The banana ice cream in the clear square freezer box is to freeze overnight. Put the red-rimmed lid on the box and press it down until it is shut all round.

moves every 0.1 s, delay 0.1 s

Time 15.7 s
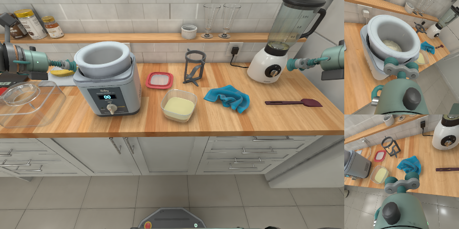C550 R586555338467563570594517529040e647551255 L423562348560552561578478442040e355554254

hold
R490502502499500498500
R475505506498500494500
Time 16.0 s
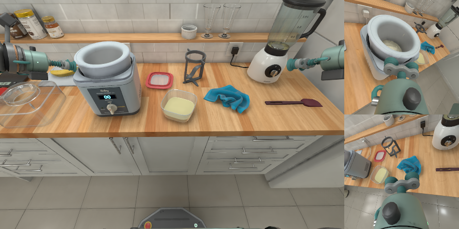C550 R586555338467563570594517529040e647551255 L423562348560552561578478442040e355554254

R461507510496501491500e479463525
R452509514495501490500e470452527
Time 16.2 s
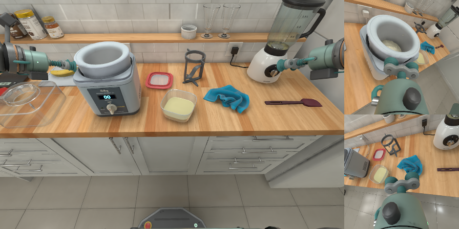C550 R579556340471567568595512529040e644547259 L423562348560552561578478442040e355554254

R450509517496500491500e463452529
R451510518496499492500
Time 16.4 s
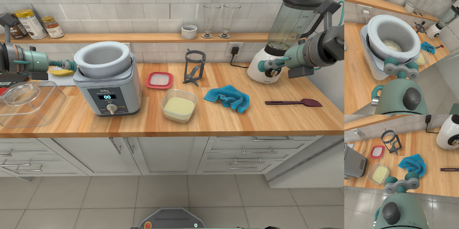C550 R568558343476571566596506528040e638536265 L424562348560552561578478442040e355554254

R453511519495499493500
R453511522495499494500
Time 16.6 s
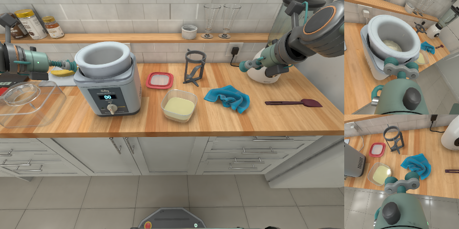C550 R558561347480575563596501529040e629527272 L424562348560552561578478442040e355554254

R453512523496498496500
R454513523496497496500
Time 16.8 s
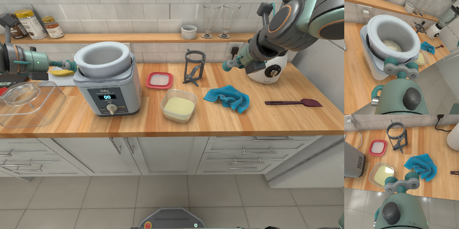C550 R547563352483578560596498529040e618521280 L424562348560552561578478442040e355554254

R455513524496497497500
R456513526497497499500e455501531
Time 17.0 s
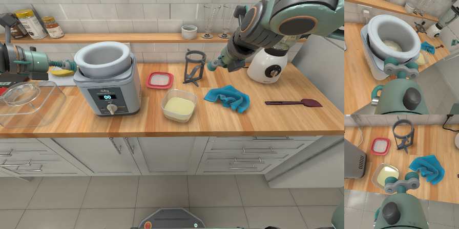C550 R537566357484581557595496532040e608518287 L424562348560552561578478442040e355554254

R457515527498497500500
R458516528499496502500
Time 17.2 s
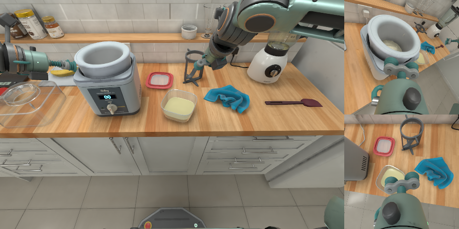C550 R527569363484582555594496534040e597517294 L423562348560552561578478442040e355554254

R459517529500496503500
R461518530500496503500
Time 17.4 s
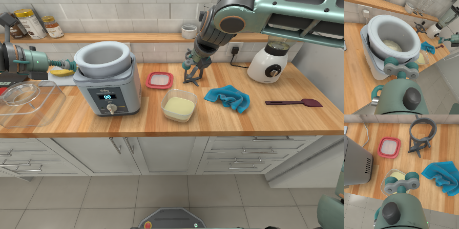C550 R518573369481583553593498536040e589519300 L424562348560552561578478442040e355554254

R463519531500497501500
R465521532501497500500
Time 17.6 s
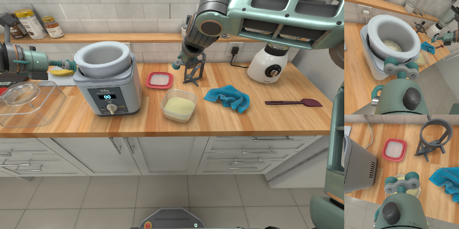C550 R509577376479583552592499539040e580522305 L423562348560552561578478442040e355554254

R467524533501497500500
R471528535500497500500
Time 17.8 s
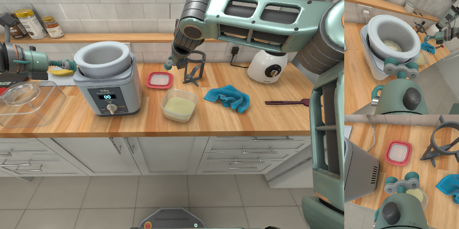C550 R501582383478583552591498541040e571525309 L424562348560552561578478442040e355554254

R476530535500497499500
R482532534500498499500
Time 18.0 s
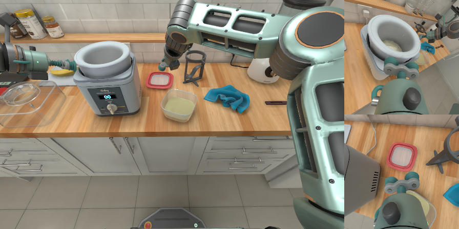C550 R494589391478583551590498543040e561531313 L424562348560552561578478442040e355554254

R489529528500498499500
R496522520
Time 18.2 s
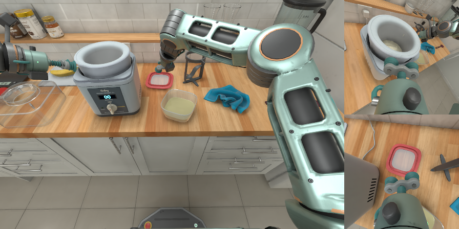C550 R490596397478584550589497545040e552537315 L424562348560552561578478442040e355554254

R500513512501499499500
hold
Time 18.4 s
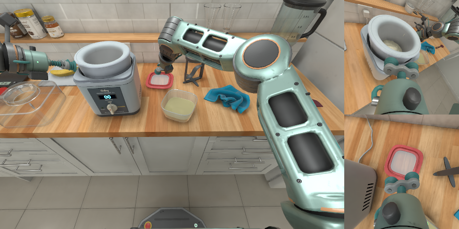C550 R490600401478584550589497545040e547542317 L424562348560552561578478442040e356554254

hold
hold
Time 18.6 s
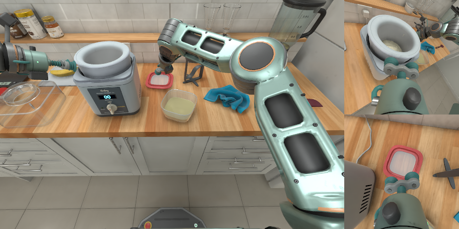C550 R490601402478584550589496546040e546544317 L423562348560552561578478442040e355554254

hold
R498518513498495500460
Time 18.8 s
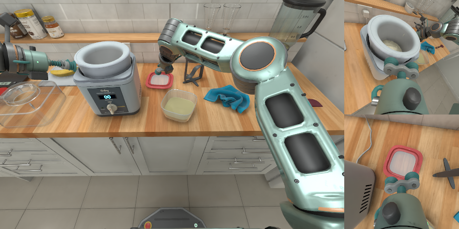C550 R490600402478584550589496546040e546544317 L424562348560552561578478442040e355554254

R496537525496490501500
R495545527496488501500
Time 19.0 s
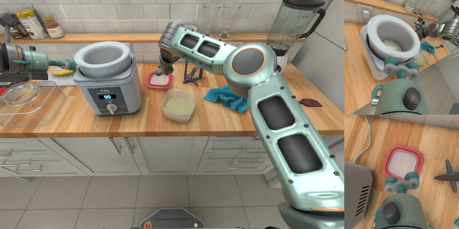C549 R489606406475585547586497550040e544547318 L423562348560552561578478442040e355554255

R496544522497489501500e466557499
R496535512499492500500e482541499
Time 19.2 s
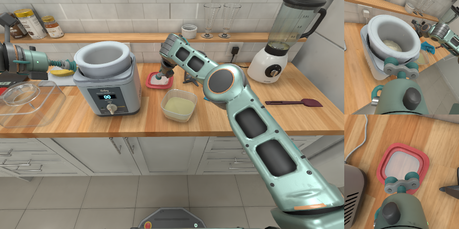C550 R488616411471586542582500558000e535559318 L424562348560552561578478442040e355554254

R498524503500496500500e495523499
R504515495496499497500e500506501
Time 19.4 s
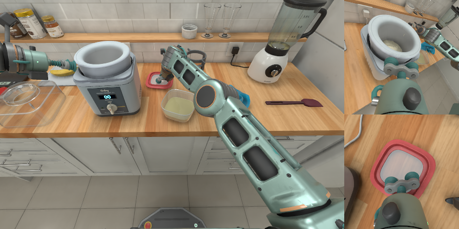C550 R488623413469587539578500562000e531569318 L424562348560552561578478442040e356554254

R508509488492500494500e499498500
R512510482489500491500e495500498
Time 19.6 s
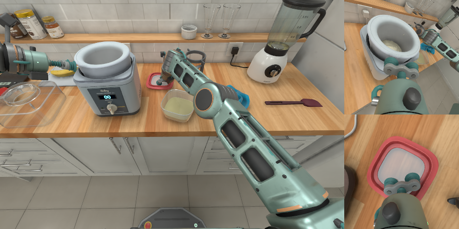C550 R489625411472589536578500562000e530571318 L423562348560552561578478442040e355554254

R512511479487500490500e493503497
R512508480487500490500e494503498
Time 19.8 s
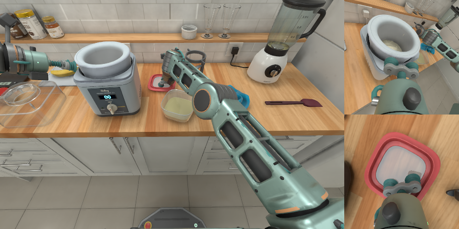C550 R491627407478593528578500562000e530570318 L424562348560552561578478442040e355554254

R510505484490500492500
R506503491494500496500
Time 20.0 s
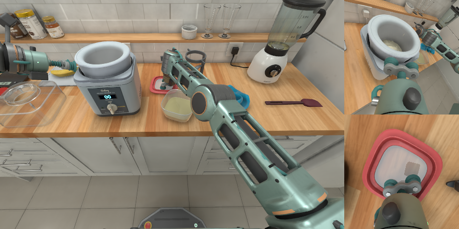C550 R494627403485597519578500562000e528570318 L424562348560552561578478442040e355554254

hold
hold
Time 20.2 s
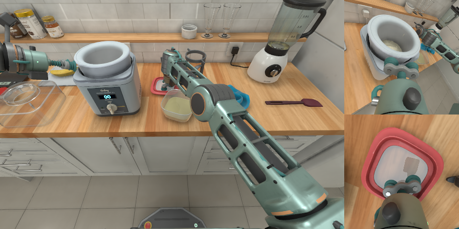C550 R494627402487598516578500562000e528570317 L424562348560552561578478442040e355554254

R500501501500500500500
hold
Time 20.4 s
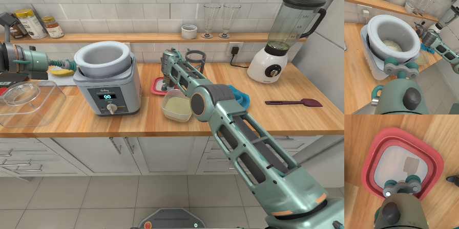C550 R495627402487598516578500562000e528570317 L424562348560552561578478442040e355554254

hold
R500490501
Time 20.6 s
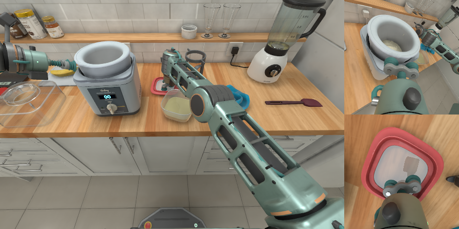C550 R494627402487598516578500562000e528571317 L423562348560552561578478442040e355554254

R500477501
R499463501
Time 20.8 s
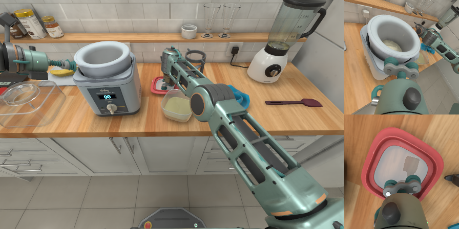C550 R495624401488598515578500562000e528570317 L423562348560552561578478442040e355554254

R499455499e503468497
R500455490501504501500e507448493
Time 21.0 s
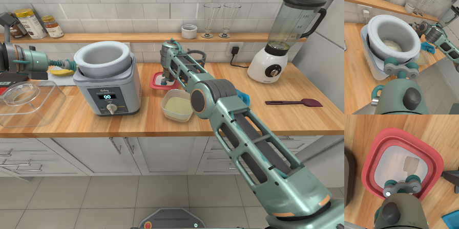C550 R494616401488598515578500562000e528566317 L423562348560552561578478442040e355554254

R501462479501508501500
R505475466501509501500
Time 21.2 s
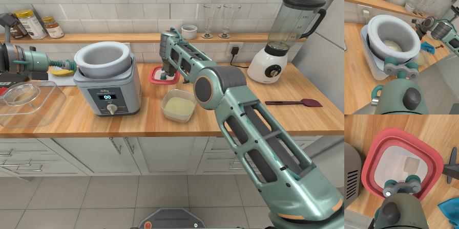C550 R495607398488598516581500559000e529556315 L423562348560552561578478442040e355554254

R508487456501509500500
R513495452500509500500
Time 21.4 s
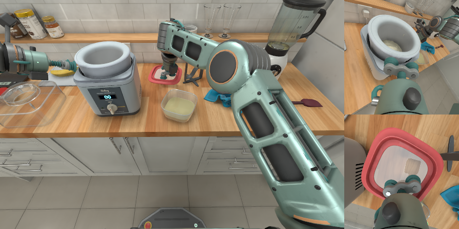C550 R496603390489598517585500553000e534541313 L424562348560552561578478442040e356554254

R518500453500509500500
R519504460501508501500
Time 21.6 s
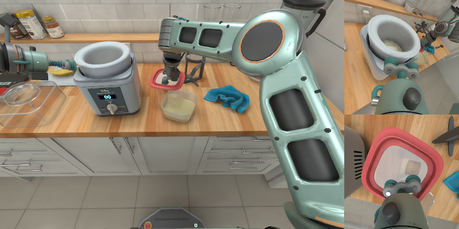C550 R499602379491598518588499547000e543531310 L423562348560552561578478442040e355554254

R518506468501507501500
R515505479500506500500
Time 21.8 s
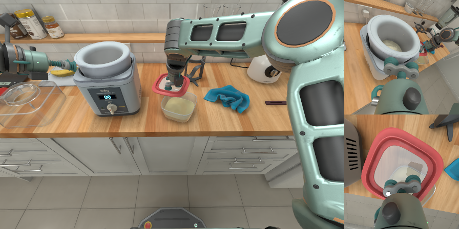C550 R503603371492598519591499542000e552525308 L423562348560552561578478442040e355554254

R510504488500504500500
R504503495
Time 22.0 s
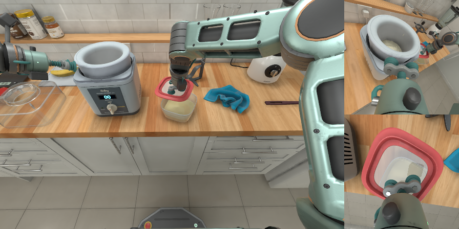C550 R506604367493598518592499538000e557523308 L423562348560552561578478442040e355554254

R501501499
R500500500502500501500
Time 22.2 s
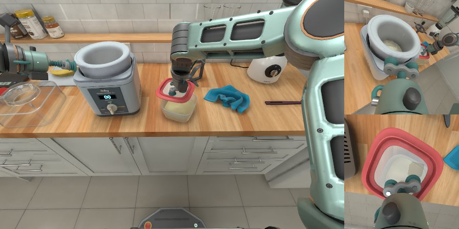C550 R507604366494598518593499537000e559522307 L423562348560552561578478442040e355554254

hold
R501500500502500501500
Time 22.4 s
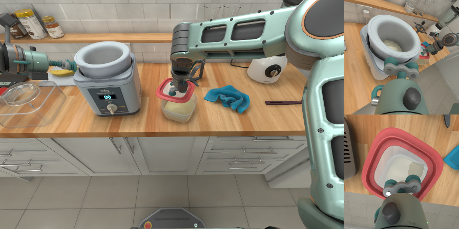C550 R507604366493598518593499537000e559522307 L424562348560552561578478442040e355554254

hold
hold
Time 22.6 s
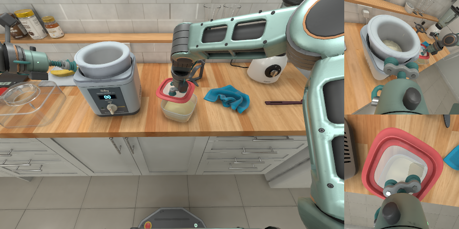C550 R507604366493598519593499537000e560522307 L424562348560552561578478442040e355554254

hold
R505500489502500501500
R509501478503501501500
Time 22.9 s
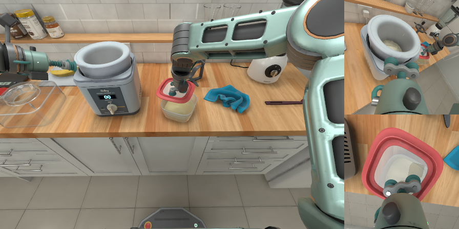C550 R507604366493598519593500537000e560522307 L424562348560552561578478442040e355554254

R510506477
R508511483
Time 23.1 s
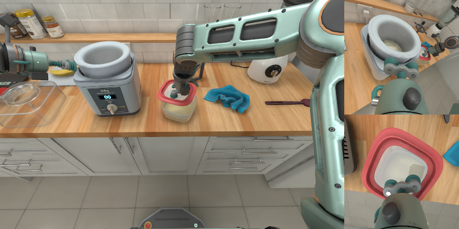C550 R509605361493598520593499537000e564520306 L424562348560552561578478442040e356554254

R504514492501500501500
R500514498
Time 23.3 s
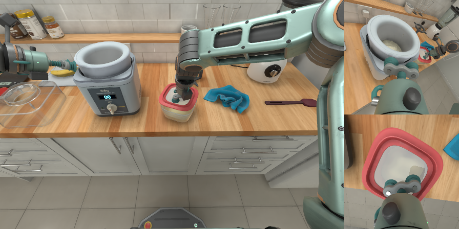C549 R510607357493598521593499537000e567520306 L423562348560552561578478442040e355554254

R500514500
R500513500
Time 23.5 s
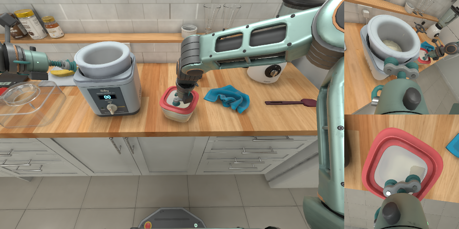C550 R511610356492598520593500536000e568522307 L423562348560552561578478442040e355554254

R500507500
R500505500
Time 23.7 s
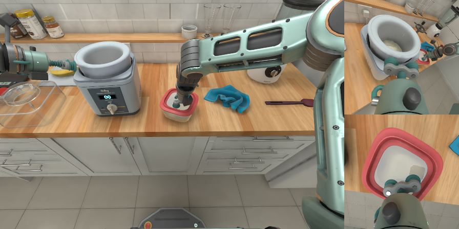C550 R511613356492598520593500536000e568523308 L423562348560552561578478442040e355554254

hold
hold
hold
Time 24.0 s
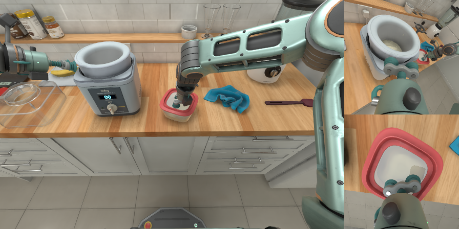C550 R511613356492598520593500536000e568523308 L424562348560552561578478442040e355554254

R500510501
R500514501
R500518500
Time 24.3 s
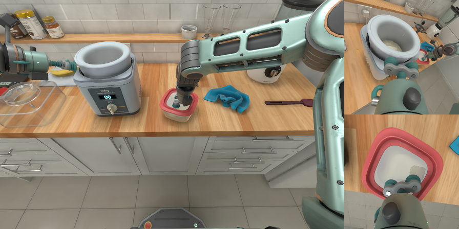C549 R511613357492598521593500536000e568523309 L423562348560552561578478442040e355554254

R500521500
hold
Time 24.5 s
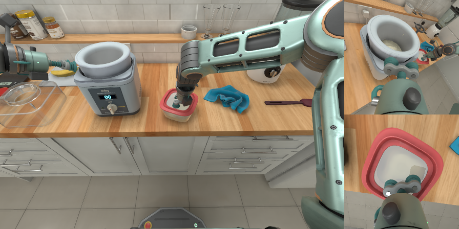C549 R511613357492598520593500536000e567524309 L423562348560552561578478442040e355555255

hold
R500515500
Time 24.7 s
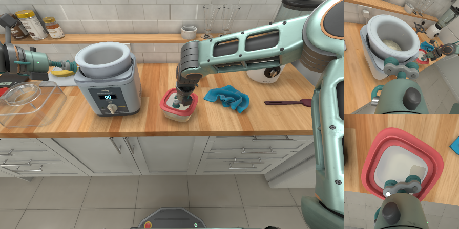C549 R511613357492598520593500536000e567524310 L423562348560552561578478442040e355555255

R500510500
R500503500
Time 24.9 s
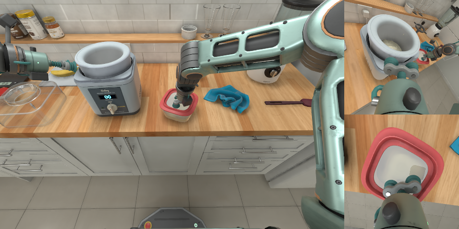C549 R511613357492598520593500536000e567524309 L423562348560552561578478442040e355555255

R500497500
R500493500
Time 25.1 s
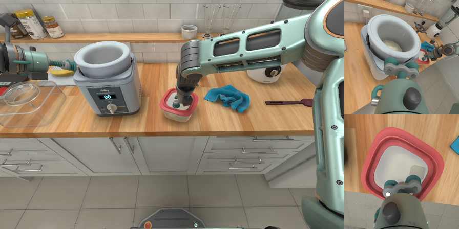C550 R511613356492598520593500536000e567523308 L423562348560552561578478442040e355554254

R500490500
hold
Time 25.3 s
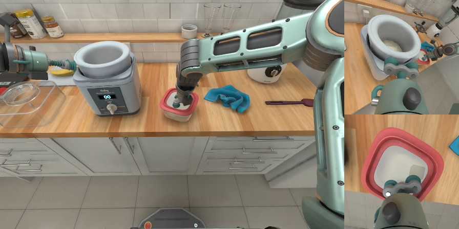C550 R511612356492598520593500536000e567523307 L424562348560552561578478442040e355554254

hold
R500498500
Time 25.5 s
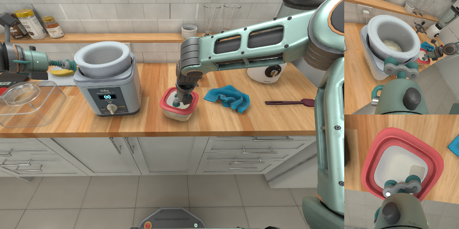C550 R511611356492598520593500536000e567522307 L424562348560552561578478442040e355554254

hold
L500500499
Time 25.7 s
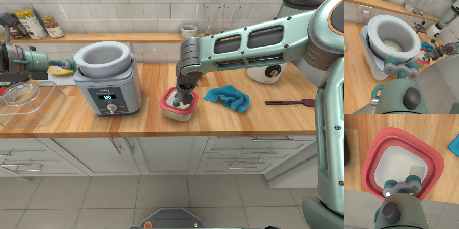C550 R511611356492598520593500536000e567522307 L424562348560552561578478442040e355554254

hold
R500499500
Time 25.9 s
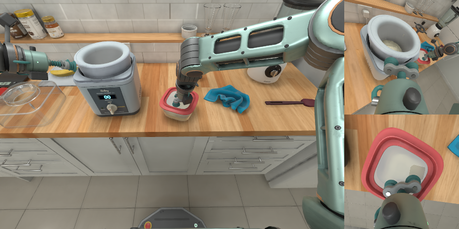C550 R511611356492598520593500536000e567522307 L423562348560552561578478442040e355554254

R500504500
R501508500
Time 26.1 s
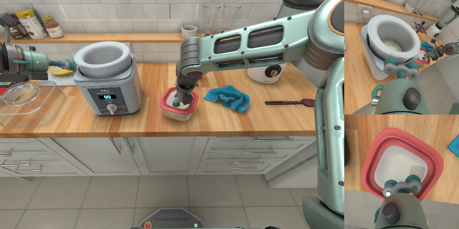C550 R511611356492598520593500536000e567522307 L423562348560552561578478442040e355554254

R501506500
hold
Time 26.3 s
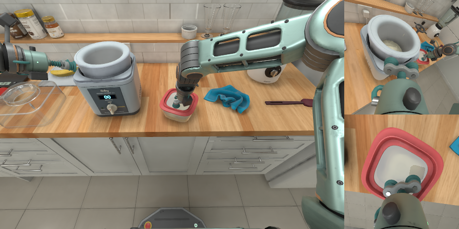C550 R511613356492598520593500537000e567523308 L423562348560552561578478442040e355554254

hold
hold
R500502500500500500530
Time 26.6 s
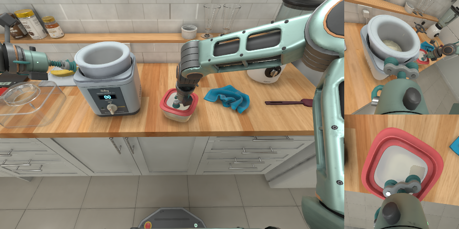C550 R511613356492598520593500537000e568523308 L423562348560552561578478442040e355554254

hold
R500502500501500500500
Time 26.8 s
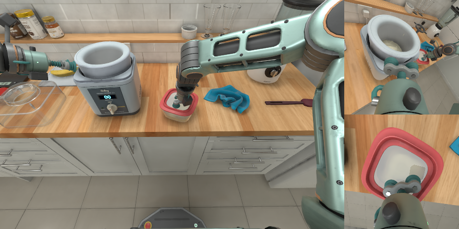C550 R511613356492598520593500537000e567523308 L423562348560552561578478442040e355554254

hold
hold
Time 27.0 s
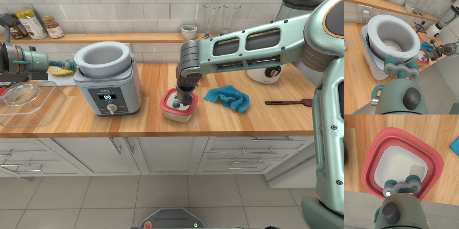C550 R511613357492598520593500537040e567523308 L423562348560552561578478442040e355554254

hold
R500497499
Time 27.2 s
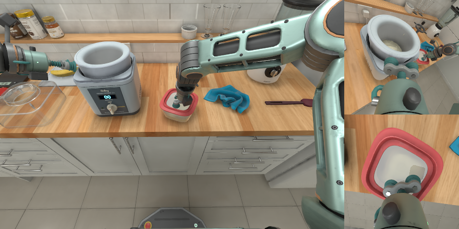C550 R511613356492598520593500537040e567523308 L423562348560552561578478442040e355554254

R500489499501499500500
R501480498503496500500
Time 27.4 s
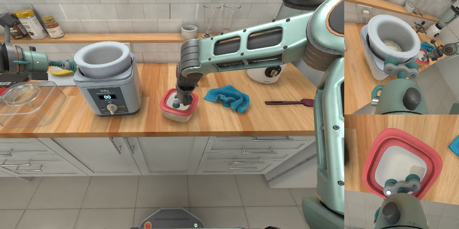C550 R511611356492598520593500537040e567523308 L423562348560552561578478442040e355554254

R502472495507492501500
R504467491510490502500
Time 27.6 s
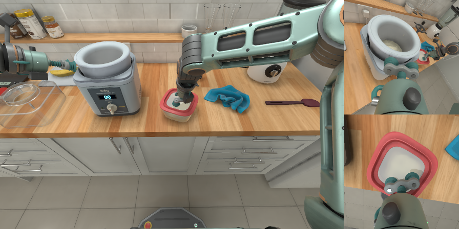C550 R511606356491597523591499541040e569520305 L423562348560552561578478442040e355554254

R506466488511489501500
R507467486512488500500
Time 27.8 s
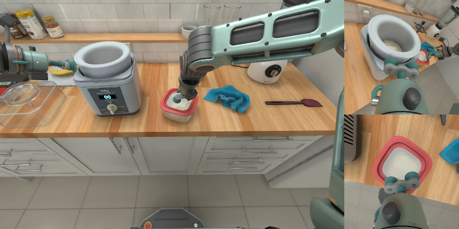C550 R512599353488594530588496548040e573516301 L423562348560552561578478442040e355554254

R507468484512488500500
R507472483510490500500
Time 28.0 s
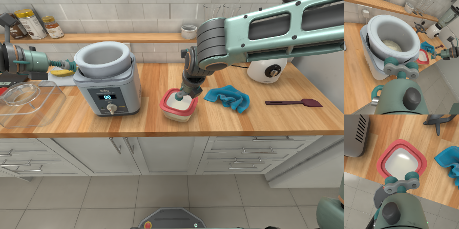C550 R513592350484591538583491555040e577511296 L423562348560552561578478442040e355554254

R506478485509492500500
R505486490506494500500
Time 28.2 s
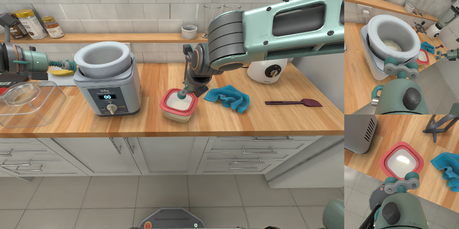C550 R515586347481588544579487560040e582507290 L423562348560552561578478442040e355554254

hold
R500500500
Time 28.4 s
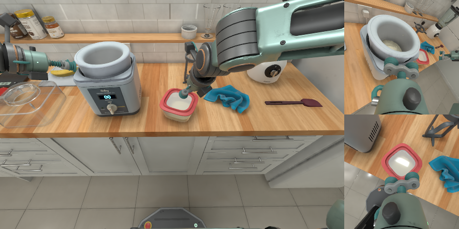C550 R516583345480586546577485563040e585506287 L423562348560552561578478442040e355554254

hold
hold
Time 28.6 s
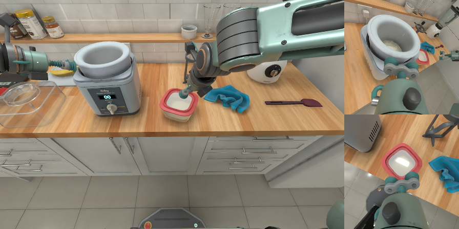C550 R516583345480586546576485563040e586505287 L423562348560552561578478442040e355554254

hold
hold
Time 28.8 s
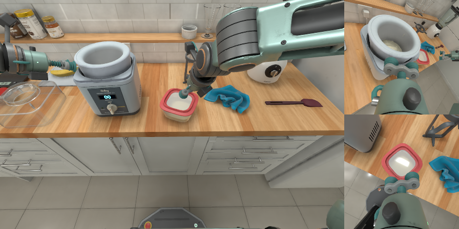C550 R516583345480586546577485563040e586505287 L423562348560552561578478442040e355554254

hold
hold
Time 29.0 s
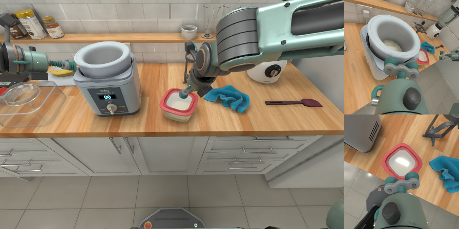C550 R516583345480586546577485563040e585505287 L423562348560552561578478442040e355554254

hold
hold
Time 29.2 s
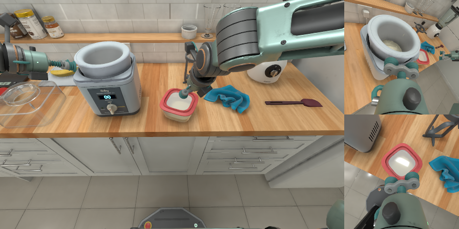C550 R516583345480587546577485563040e585505287 L423562348560552561578478442040e355554254

hold
hold
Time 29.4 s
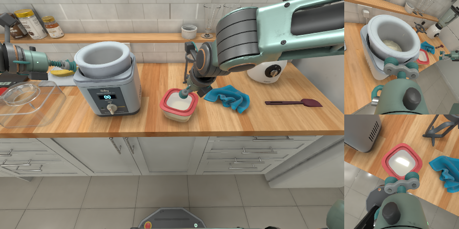C550 R516583345480587546577485562040e585506287 L423562348560552561578478442040e355554254

hold
hold
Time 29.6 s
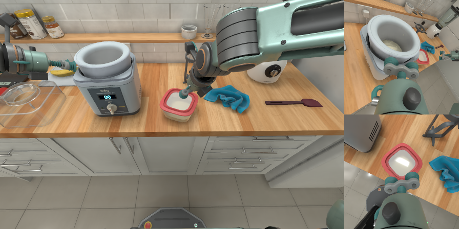C550 R516583345480587546577485562040e585506287 L423562348560552561578478442040e355554254

done
